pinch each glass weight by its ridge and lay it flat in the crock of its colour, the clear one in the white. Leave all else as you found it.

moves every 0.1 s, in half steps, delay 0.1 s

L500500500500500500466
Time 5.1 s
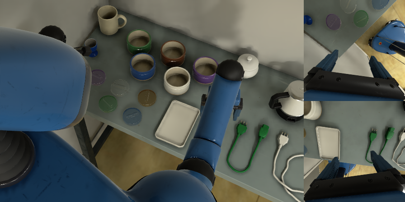C558 R554790415500600500599500487094e526738341 L429785445502600502511502401094e415752369

R500498500507498501500 L515504495502502495500
R503494501520494499500 L539510488506506488500
R507490501532490498500 L563520478511508477500
R507486501543488497500 L581528470516508464500
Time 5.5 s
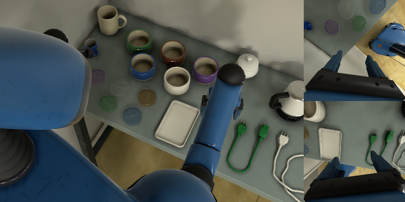C558 R555789416500599514600501491094e524742334 L437788442511599506507505400060e415754364

R507482501548488494500 L591532467518504458500
R507478501550488493500 L594536465517500456500
R506478504551490495500 L593538468515496453500
R507478505549494496500 L591540472512490452500
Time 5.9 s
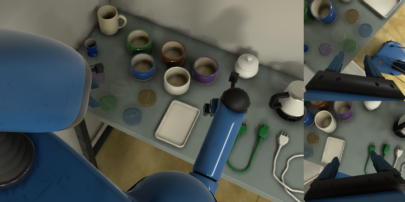C558 R556785416501589545600499499094e522749322 L455795436538591516508514401060e414756353

R505480506549498496500 L588538475507482450500
R503480507551500500500 L582534480500476445500
R505484506546504502500 L565526488494474447500
R503490507536506505500 L547520495491476458500
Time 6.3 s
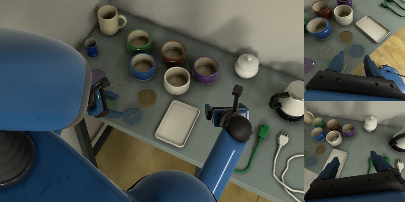C558 R557780417502567574600498500094e517755308 L473803431566571526527510404060e411757341

R501494506522504505500 L527512500491482473500
R499498503510502502500 L510506502
hold
R500500500
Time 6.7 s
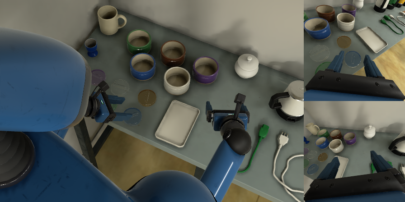C558 R558779418503556583600500497094e514756302 L478805431574561530538500408060e410757338

hold
L502498499
L502498499499500498500
Re501510502 L500498500e499510498
R500498500e502516504 Le499516498
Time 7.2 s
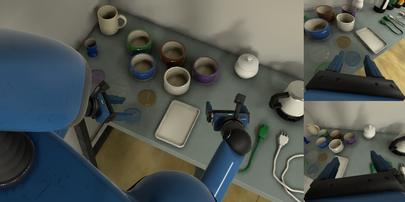C558 R558779418503556583600500497094e514756302 L478805431574560530538500408060e410757338

Re502520504 Le498520496
Re502520504 Le499522498
Re503524505 Le499526498
Re503528505 Le499528498
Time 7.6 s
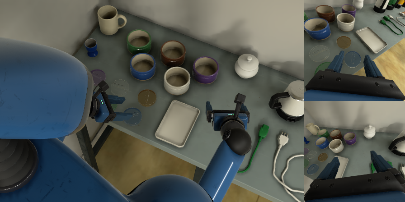C558 R558779418503556583600500497094e514760303 L478805431574560530538500407060e410762338

Re503532507 L500498500e499532498
Re506534508 Le499536498
Re507536510 Le500538500
Re507536510 Le501540502
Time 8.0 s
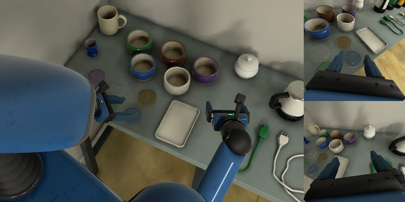C558 R558779418502556583600500497094e515767304 L478805431574560530538500408060e410769338

Re508538512 Le501540502
Re509538514 Le502542504
Re509538514 Le502542504
Re510536515 Le503542505
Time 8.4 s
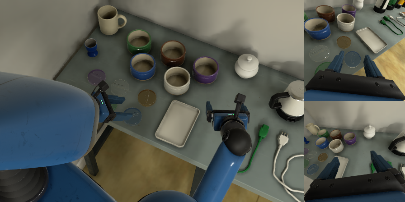C558 R558779418503556583600500497094e517775306 L478805431574560530538500408060e410778338

Re510536515 Le503540507
Re510536515 Le502540508
Re511534517 Le503540510
Re511534517 Le503540510
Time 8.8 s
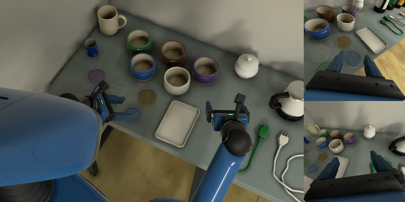C558 R558779418503556583600500497094e519783309 L478805431574560530538500408060e410787339

Re511534517 Le503540512
Re511534519 Le504540513
Re512534521 Le504540513
R500500500e511530519 Le504538513
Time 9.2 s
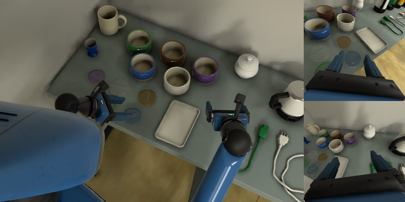C558 R558779418503556583600500497094e521791313 L478805431574560530538500408060e411796342

Re511526517 Le504532513
Re509520514 L500500500e503526512
Re508516512 Le503520510
Re506512508 Le503516505
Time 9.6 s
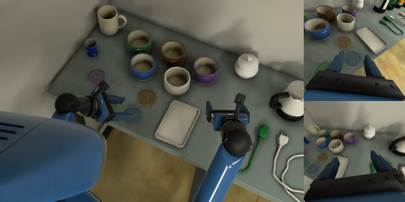C558 R558779418502556583600500497094e524797317 L478805431574560530538500408060e412804345

R500502500
Re502506504 Le502508504
hold
hold
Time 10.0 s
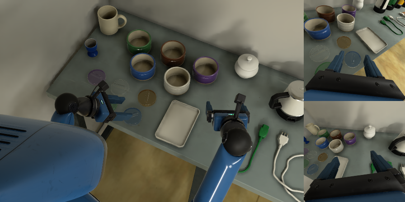C558 R558779418502556583600500497094e524798318 L478805431574560530538500408060e412805346

hold
hold
L519524507500500500466
L537544513
L541550516
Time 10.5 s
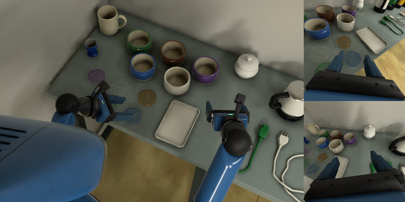C558 R558779418502556583600500497094e524799318 L480807432574560530538500407060e413806346

R500500500 L536546514503500501500
L522532509
L511514504500500500460
L503504501500500500472
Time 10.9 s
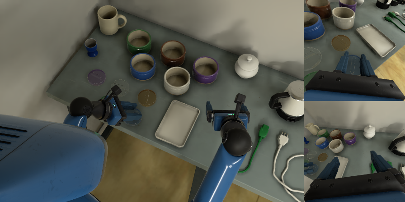C558 R558779418502556583600500497094e524799318 L487816435574560531538501407028e414805347

L500504500
L500504500
hold
hold
L500484504
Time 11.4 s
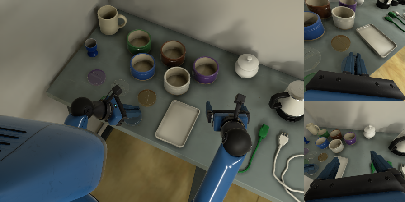C558 R558779418502556583600500497094e524799318 L488817435574560530538501407009e414805347

L500462513
L497442539
L494436565
L490442585
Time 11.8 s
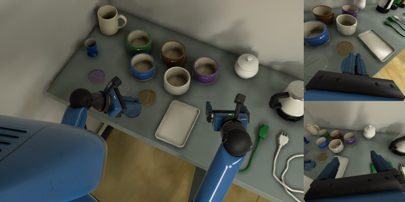C558 R558779418502556583600500497094e524799318 L488808441574560531538501407009e416805353

L490458594
L491472600
L492480602
L497486604
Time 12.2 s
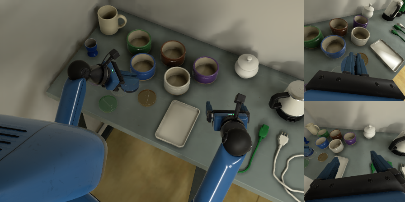C558 R558779418502556583600500497094e524799318 L486800462574560530537500407009e421799372

L501492599
L510496580
L516500557
L513500527
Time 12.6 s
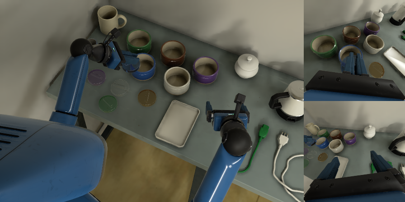C558 R558779418502556583600500497094e524799318 L487799483574560530537500407009e424787392

L505500506
hold
hold
L524502508
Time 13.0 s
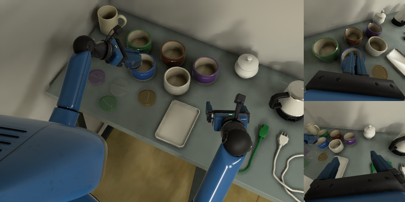C558 R558779418502556583600500497094e524799318 L488799484574560531538501407009e425787392

L547504515
L545512514
L529520510499500498500
L513538505
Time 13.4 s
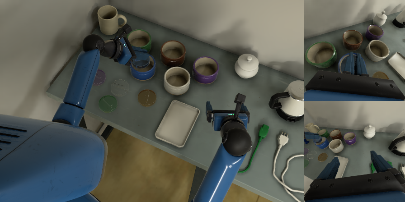C558 R558780418502556583600500497094e524799318 L497802487574560530537500407009e429784395

L503550501500500500500
L499554498
L499546498
L499532498
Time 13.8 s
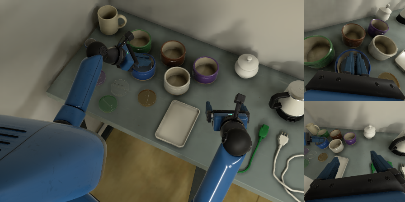C558 R558779418502556583600500497094e524799318 L497813487574560530537500407009e428784394

L499516498500500500510
L499504498500500500509
L499504498
hold
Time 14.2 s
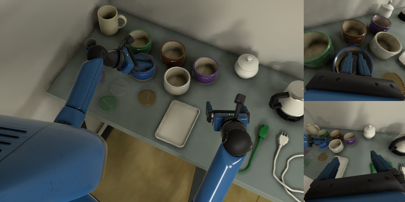C558 R558779418502556583600500497094e524799318 L497815487574560530537500407019e428785394

hold
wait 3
L494480496504504503500
L483456493506510504540
L460436482508520503540
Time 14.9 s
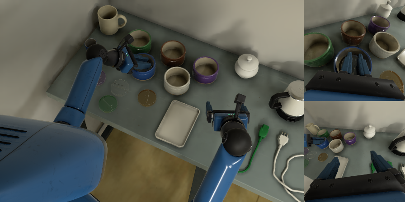C558 R558779418502556583600500497094e524799318 L496812487574560529535502406018e428785394

L435432467507532501540
L416448454503542501535
L408474447497550499500
L408498442493556499500
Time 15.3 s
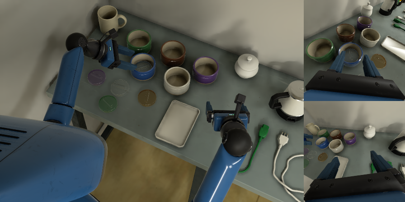C558 R558779418502556583600500497094e524799318 L481800479579560512511506401060e422785395

L413514440491556500500
L444522449493546499500
L475524463494534501500
L492516479496520502500
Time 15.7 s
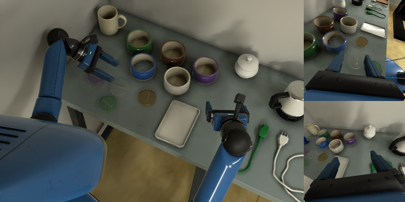C558 R558779418502556583600500497094e524799318 L466803467578559480475502403060e415782400

L498504492498508501500
hold
hold
L517522494500500500466
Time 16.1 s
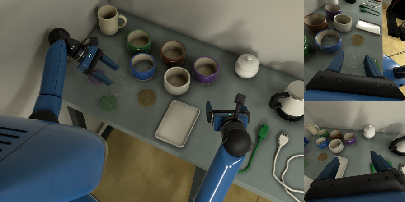C558 R558779418502556583600500497094e524799318 L466805466576559475469500405060e415780401

L534544488
L541552484
L539546488501500502500
L523530493
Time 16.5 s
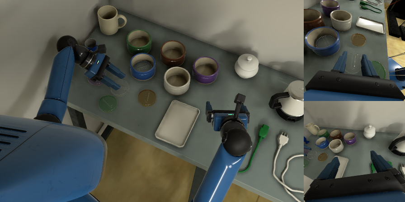C558 R558779418502556583600500497094e524799318 L473814463576560475469500405036e417782399

L509514496500498500471
L504506498
L502502499500500500500
hold
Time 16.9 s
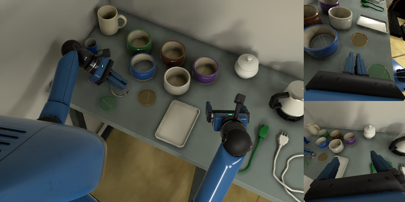C558 R557779418502556583600500497094e524799318 L475816463576560476469500405009e419783398

hold
L504482498
L509458500500498500500
L525430506500492500500
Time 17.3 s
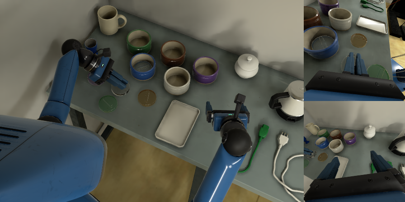C558 R558779418502556583600500497094e524799318 L476814463576560475469500405009e419783398

L543416506500486500500
L564422509500484500500
L581438512500484500500
L596458514500484500500
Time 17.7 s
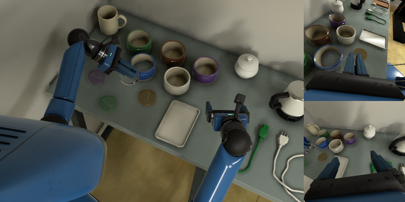C558 R558779418503556583600500497094e524799318 L487798465578560483479500402009e423782398

L601476516501484497500
L603496515501484497500
L599508512500484500500
L580522508500488500500
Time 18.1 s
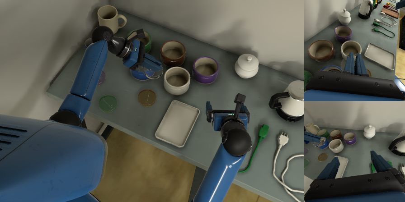C558 R558779418503556583600500497094e524799318 L509795468580560492491500400009e433778400

L554526505502492499500
L525518501
L504506500500498500500
hold
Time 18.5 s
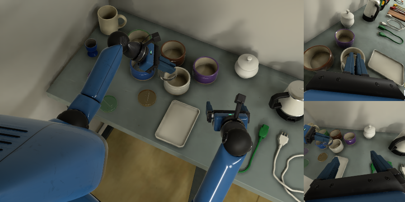C558 R558779418502556583600500497094e524799318 L520799469580560497496500400009e439776399

hold
L500498500
hold
L515500499
L539502497
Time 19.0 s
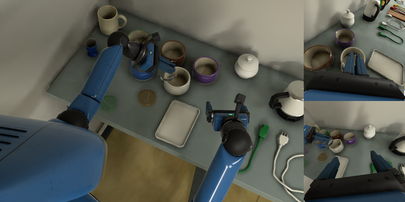C558 R558779418502556583600500497094e524799318 L520799469580560496496500400009e439776399

L549506496
L540514496
L523528498
L507546501502498499500
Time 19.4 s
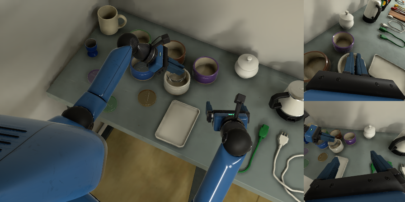C558 R558779418502556583600500497094e524799318 L528801468580560496496499400009e443773400

L500554500
L497552499
L499538498
L499522498
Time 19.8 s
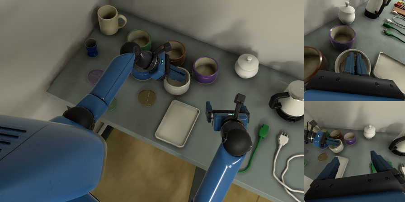C558 R558779418502556583600500497094e524799318 L529813468580559497496500400009e444773400

L500510500501500502510
L498504501501500502509
hold
hold
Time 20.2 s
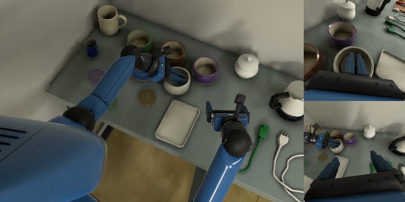C558 R558779418502556583600500497094e524799318 L530815468580560498496501400009e444772400

L499504498
hold
hold
hold
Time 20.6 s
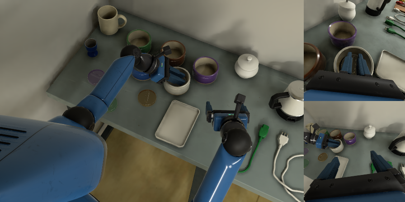C558 R558779418502556583600500497094e524799318 L529815468580560498497501400018e444773400

L495482498504504500500
L488458497513510500540
L472430493530518499540
L457420485547524500540
L448430479564528504540
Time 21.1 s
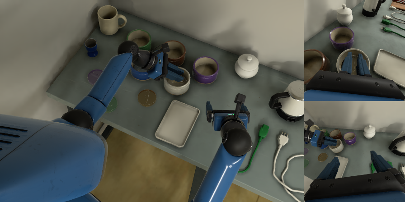C558 R558780418502556583600500497094e524799318 L526806468580560499489512401018e442776398

L447446477580530508539
L446462475585532515500
L443472474585530519500
L442480472584530526500
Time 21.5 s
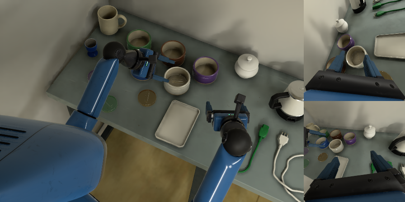C558 R558779418502556583600500497094e524799318 L514794463577561516467560427060e435787387

L442486472582530531500
L445490473579530539500
L446496475578528547500
L448500476572528552500
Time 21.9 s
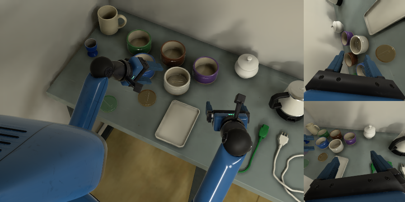C558 R558779418502556583600500497094e524799318 L502790457569562538439578483060e429796375

L451502477568528558500
L453504481564528564500
L456506482558530570500
L459508484551530573500
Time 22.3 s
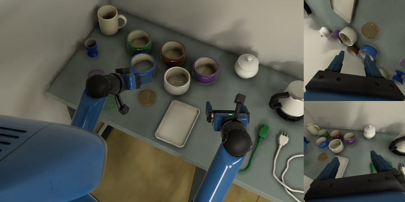C558 R558779418502556583600500497094e524799318 L491791452552563558415540533060e426801363

L460510486545528578500
L463510487537530582500
L464510486531530583500
L465512488524530586500
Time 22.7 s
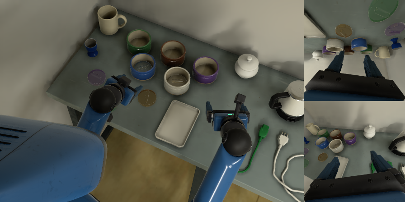C558 R558779418502556583600500497094e524799318 L481793448526564572425466557060e425803356

L468512489516530588500
L471512490510530589500
L471514490502530590500
L473512491492530588500
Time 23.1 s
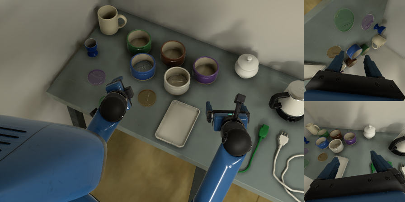C558 R558779418502556583600500497094e524799318 L475795446503565576470428563060e426803355

L476512492484530586500
L476514492477530585500
L476516492471530583500
L479516493463530580500
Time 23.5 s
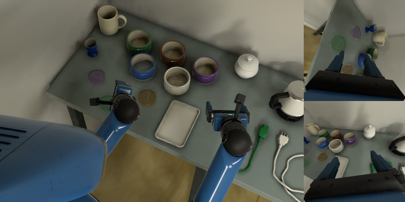C558 R558779418502556583600500497094e524799318 L469798444476566571533437570060e432801357

L481518493458528574500
L482520495459524558500
L486520498466520541500
L493512499482510522500
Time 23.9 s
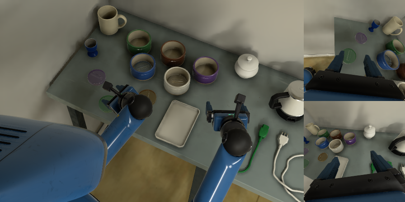C558 R558779418502556583600500497094e524799318 L465802443454567559571487570060e437799362

L497504499495504507500
hold
hold
L486522513500498500466
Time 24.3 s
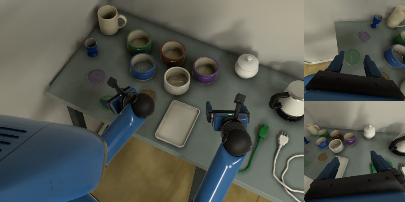C558 R558779418502556583600500497094e524799318 L463804443450567556575500566060e438798362

L475546526
L471554532
L474548528
L484532517
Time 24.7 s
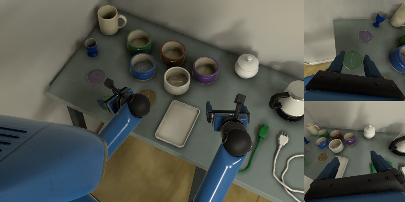C558 R558779418502556583600500497094e524799318 L458813448450567555574501567043e434799362

L495514507501500497465
L499504503
L498502501
hold
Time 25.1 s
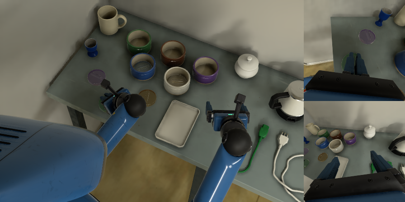C558 R558779418502556583600500497094e524799318 L457817450450567555574499567009e433800362

hold
L501482506500504500500
L506460517500508500500
L522444541500526500500
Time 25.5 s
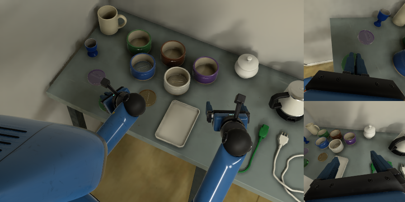C558 R558779418502556583600500497094e524799318 L457813452452567557576500565009e434799363

L535440563500542500500
L545448583500546500500
L550460594500544500500
L552470599502542499500
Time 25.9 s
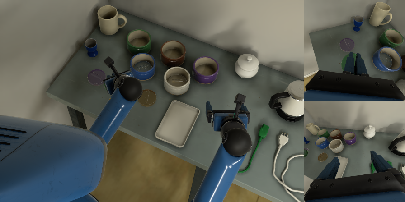C558 R558779418502556583600500497094e524799318 L465803466469567567591500541009e436797369

L552478599502538499500
L553484601502536499500
L553488601502536499500
L551492600500538500500
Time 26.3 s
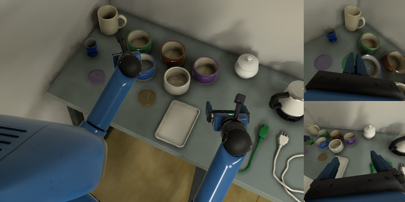C558 R558779418502556583600500497094e524799318 L477799488489567574599500514009e440789382

L549494596500538500500
L539498581502532499500
L526500558502524499500
L512500530499514498500
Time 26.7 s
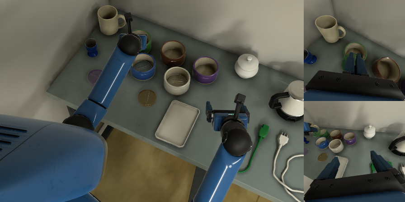C558 R558779418502556583600500497094e524799318 L486798508507567574599501489009e443778395

hold
hold
hold
hold
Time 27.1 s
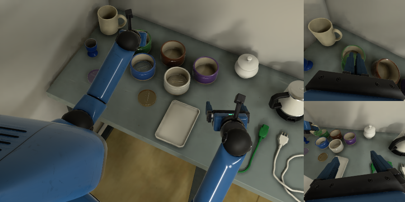C558 R558779418502556583600500497094e524799318 L487798510511567573599500485009e443775398

hold
L504502527
L509504551
L507510548500502500500
L504522531
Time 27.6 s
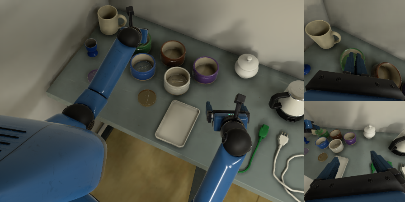C558 R558779418503556583600500497094e524799318 L488799516511567573599500486009e444769403

L502540514
L502550504
L499554498
L499546498
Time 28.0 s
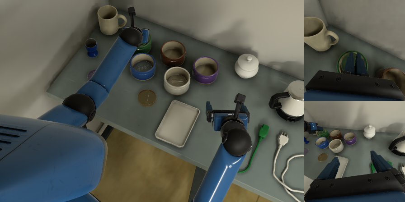C558 R558779418502556583600500497094e524799318 L489808521512567573599500485009e445764406

L499530498
L500514500500500500510
L500506500500500500509
hold
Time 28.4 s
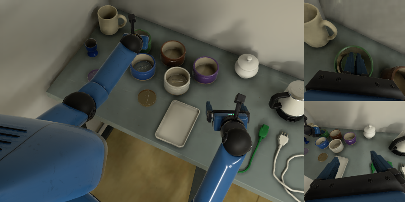C558 R558779418502556583600500497094e524799318 L489815521512567574599500485009e446763407

hold
L499502498
hold
hold
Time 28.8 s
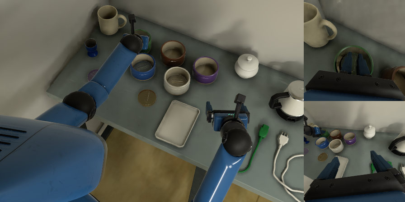C558 R558779418502556583600500497094e524799318 L488815521512567574599500485018e445763407

L498480492498496496500
L496456482499490494540
L485442465502482495540
L472440447502474499540
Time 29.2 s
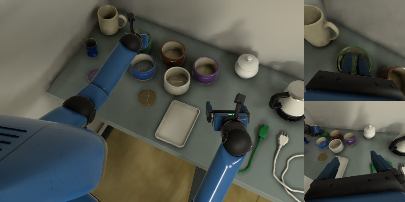C558 R558779418502556583600500497094e524799318 L488811519511567574599497488018e445767404

L458450436504464503540
L448468430504452509536
L440484422504442509500
L438490419505438506500
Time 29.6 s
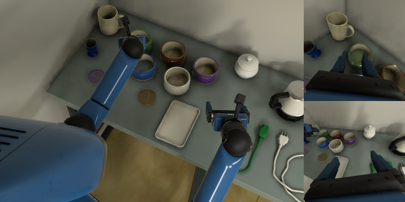C558 R558779418502556583600500497094e524799318 L480801505490565575599499514052e444778394

L433500417504438505500
L430506416504438503500
L429512421505434502500
L432516428506434504500
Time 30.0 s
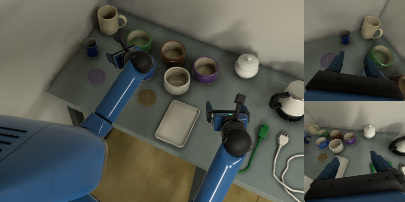C558 R558779418502556583600500497094e524799318 L465800487456562564583500556060e445784386

L443518446504442505500
L456518468502454504500
L472512487500472504500
L487504495
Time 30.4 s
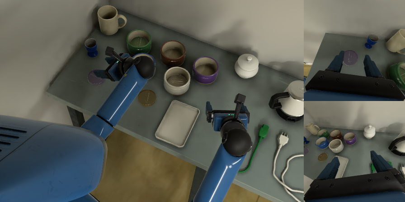C558 R558779418502556583600500497094e524799318 L453804475432559543552499585060e446783387

hold
hold
hold
R500498500
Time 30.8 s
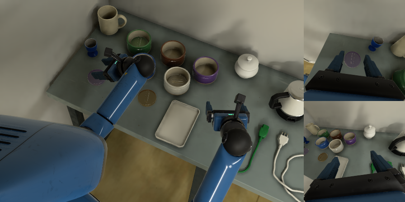C558 R558779418502556583600500497094e524799318 L451805474429558539548500587060e446782388

Re505508506 Le501508502
Re508514512 L500498500e502516504
Re511518517 Le503522505
Re511520519 Le504526505
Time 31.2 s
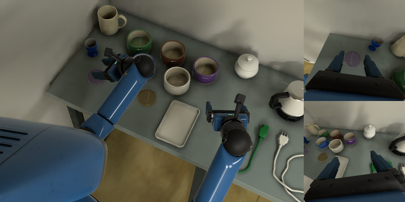C558 R558779418502556583600500497094e525800319 L451805474429558539549500587060e446784388

Re515524522 Le505528506
Re516524523 Le506530508
Re516524523 Le506530508
Re516522523 Le506528508
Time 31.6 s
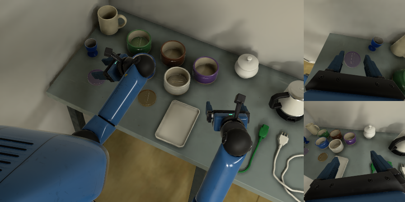C558 R558779418502556583600500497094e528805324 L452805474429558539549500587060e447790389

Re513520523 L500500500e505524506
Re511516517 Le505520506
R500500500e509512514 Le503516505
Re506508508
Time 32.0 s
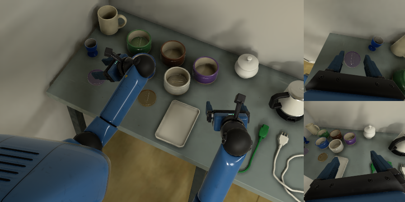C558 R558779418503556583600500497094e531810328 L452805474429558539549500587060e448796390

hold
hold
hold
hold
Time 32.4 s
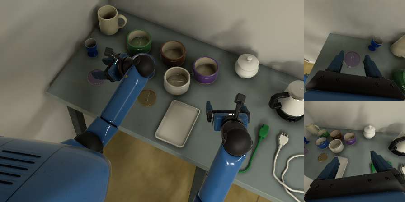C558 R558779418502556583600500497094e531811330 L452805474429558539549500587060e449797391

L484524508499500498466
L466546517
L459552520
L465546519
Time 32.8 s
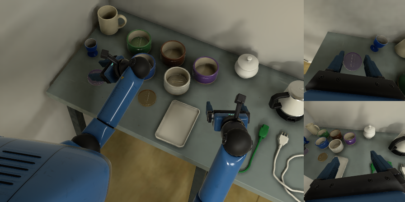C558 R558779418502556583600500497094e531811329 L447811477429559539548500588060e446799391

L477532513
L489512505502500499460
L498504501
L498504501
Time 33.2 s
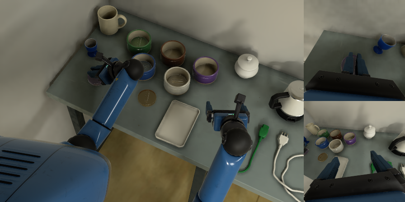C558 R558779418502556583600500497094e531811329 L443816479429559539548499588010e443801390

hold
hold
L504482500500502500500
L515460499500508500500
L539442503500530500500
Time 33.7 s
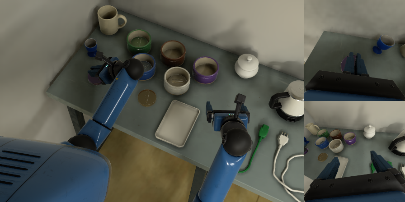C558 R558779419502556583600500497094e531811329 L444813479431559541551500586009e443801390

L565438502500550500500
L584442499500556500500
L597452498500554500500
L607462497502550499500
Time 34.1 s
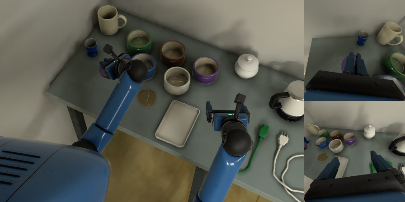C558 R558779418502556583600500497094e531811329 L462801479452559564580500560009e446803386

L615470495502546499500
L619474494500544500500
L620478491500542500500
L622484490500540500500
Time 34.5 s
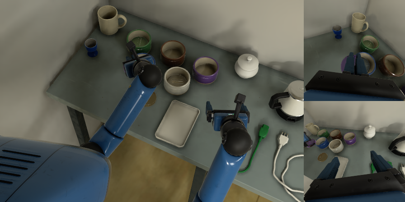C558 R558779418502556583600500497094e531811329 L484796478473559576594500534009e452801384

L623488492502540499500
L623492492502540499500
L623494492500538500500
L624498494500540500500
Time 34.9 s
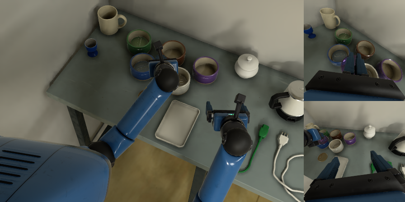C558 R558779418502556583600500497094e531811329 L511793477496559581600500505009e459797382

L624504494499542498500
L618510496499544498500
L613514499499546498500
L589518504499540498500
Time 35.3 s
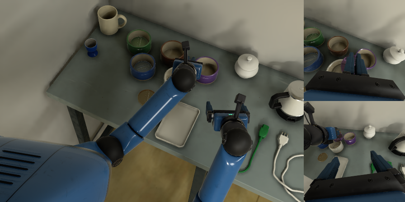C558 R558779418502556583600500497094e531811329 L538795476522559578596500473009e466790383

L560520509500530500500
L529514508502518499500
hold
hold
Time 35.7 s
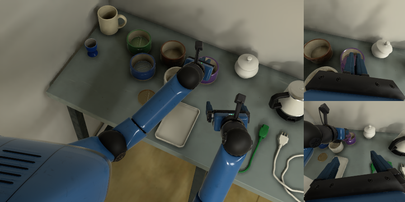C558 R558779418502556583600500497094e531811329 L550798477537558573589500455009e468785386

hold
L511504523498500501500
L522508545
R500500500 L521512543
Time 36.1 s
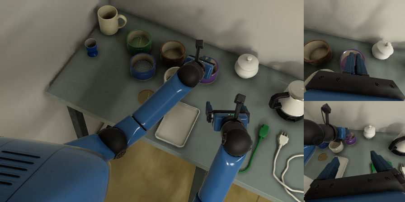C558 R558779418502556583600500497094e531811329 L552799482536559572589500455009e470779389

L514522529
L504536513
L499550503
L497556499
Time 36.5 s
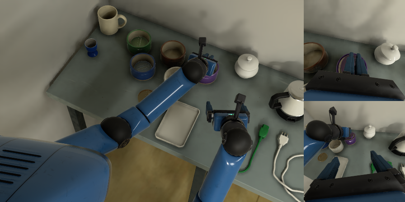C558 R558779418502556583600500497094e531811329 L554806486536559572589500455009e472774392

L499548498
L499532498
L500514500500500500510
L500504500500500500509
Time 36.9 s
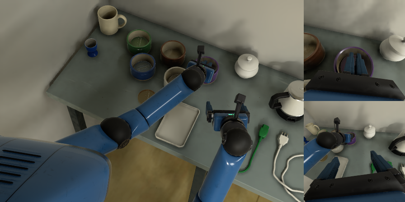C558 R558779418502556583600500497094e531811329 L554815486537559572589500455009e472774392

L499504498
hold
hold
hold
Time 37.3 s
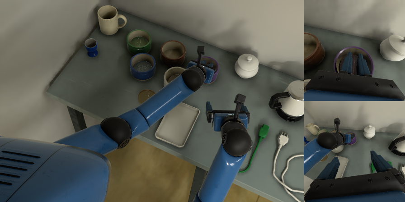C558 R558779418502556583600500497094e531811329 L554815486537558572589500455018e472774392

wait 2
L496482495496496495500
L489458487493490490540
L475444476495488489540
L460446464496488491540
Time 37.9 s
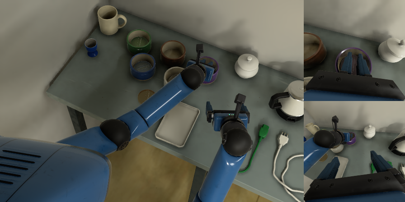C558 R558780418502556583600500497094e531811329 L553811485536559572591495458018e471778390

L448448456497488493540
L429456445499488498540
L411468434501488502527
L401480433502486504500
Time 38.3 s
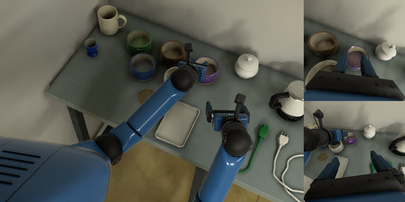C558 R558779418502556583600500497094e531811329 L541799475533559574594490466047e464792383

L398490432500486504500
L394500433500488504500
L394508438502490504500
L393518440501490506500
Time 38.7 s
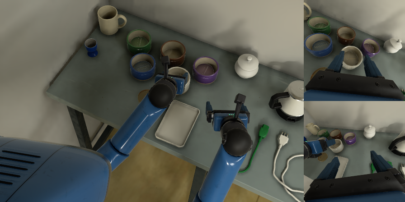C558 R558779418502556583600500497094e531811329 L519797460525559577596492475059e453806373

L399526447502490508500
L419532466503492510500
L447534486501494511500
L474522497
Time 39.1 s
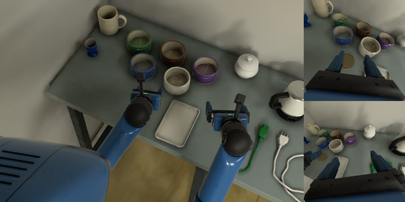C558 R558779418502556583600500497094e531811329 L498802449518559579598497481059e439817362

hold
L500502500
hold
L500504504501500502467
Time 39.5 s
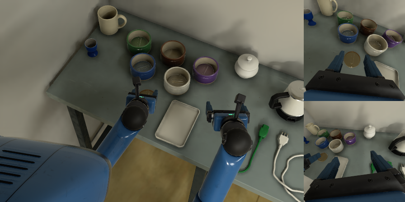C558 R558779418502556583600500497094e531811329 L495805448515559579598499482059e437818361

L501524520
L504542536
L507548541
L507544537
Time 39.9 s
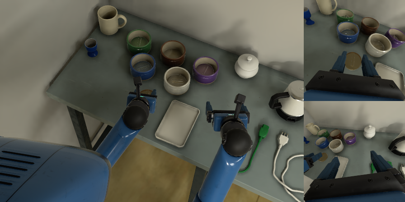C558 R558779418502556583600500497094e531811329 L496810453514559579598500482039e436818361

L504528522
L503512510502500499473
hold
L498502501
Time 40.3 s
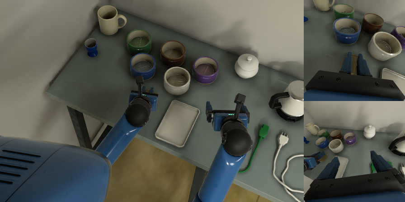C558 R558779418502556583600500497094e531811329 L497816458514559580598500482012e436818363

hold
hold
L501498502
L502478504
L506452513500504500500
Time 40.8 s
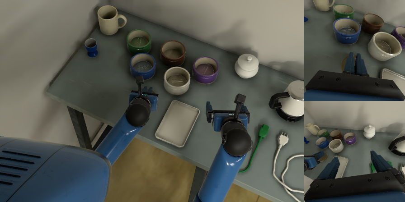C558 R558779418502556583600500497094e531811329 L497816458514559580598500482009e436818363

L521426534500512500500
L538416560500518500500
L549428583500518500500
L557452599500518500500
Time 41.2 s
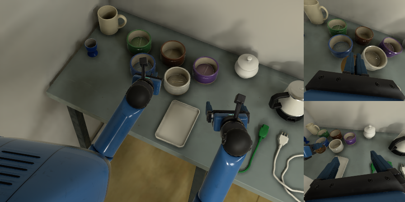C558 R558779418502556583600500497094e531811329 L503801468522559578596500473009e443812372

L560476606500518500500
L559492603500518500500
L548506586502514499500
L534512561501510497500
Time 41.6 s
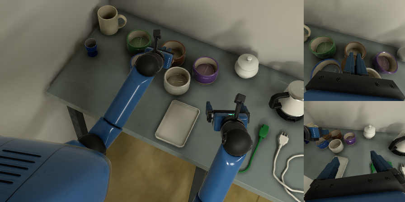C558 R558779418502556583600500497094e531811329 L516797491531559574592501461009e451797389

L517510532
hold
L499502498500502500500
L498500496
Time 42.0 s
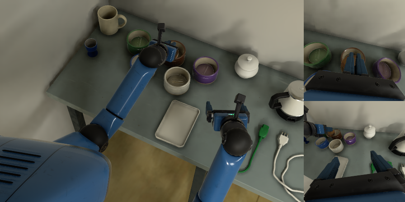C558 R558779418502556583600500497094e531811329 L519798497534559573591500458009e453791395

hold
L502500504
L513502523
L523504542
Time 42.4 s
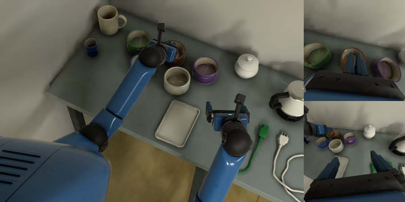C558 R558779418502556583600500497094e531811329 L519799498534559573590500457009e453791395

L520510541
L512520530
L506536513
L501550502
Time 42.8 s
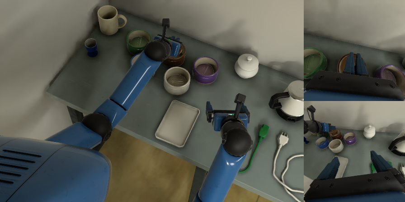C558 R558780418502556583600500497094e531811329 L523803506534559573590500457009e456783400

L499554498
L500546500
L499530498
L499516498500500500510
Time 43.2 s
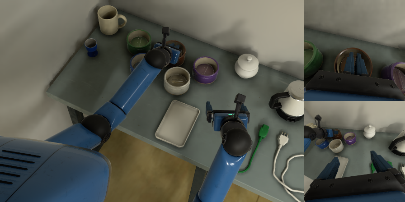C558 R558779418502556583600500497094e531811329 L523814506534559573590500457009e455784399

L499506498500500500509
hold
L500504500
hold
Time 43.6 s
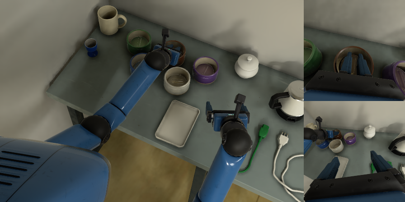C558 R558779418502556583600500497094e531811329 L523815506535559573590500457019e455784399

hold
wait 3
L498482496
L495454489500500500540
L486422471500500500540
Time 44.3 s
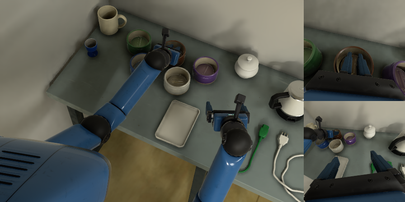C558 R558780418502556583600500497094e531811329 L523812506534559573590500457018e455785399

L476406450500500500540
L468410429500500500540
L463428418501500502540
L465450428501500502540
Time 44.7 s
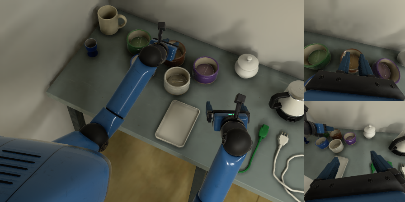C558 R558779418502556583600500497094e531811329 L518795496535559573590500457035e453792394

L474470446498500501530
L486486471
L496496491
hold
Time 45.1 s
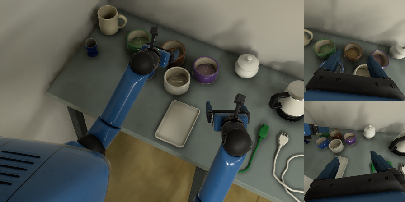C558 R558779418502556583600500497094e531811329 L513788483535559573590500457080e451798389

hold
hold
hold
hold
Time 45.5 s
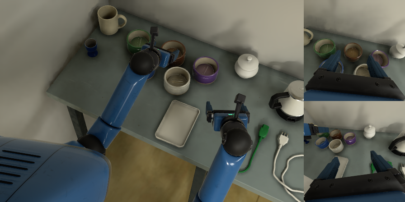C558 R558779418502556583600500497094e531811329 L513788483534559573590500457080e451798389

hold
hold
hold
hold
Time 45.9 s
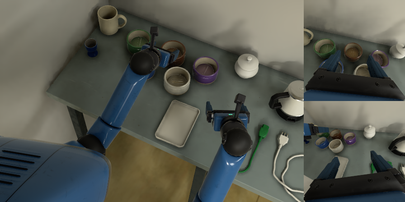C558 R558779418502556583600500497094e531811329 L513788483534559573590500457080e451798389

done
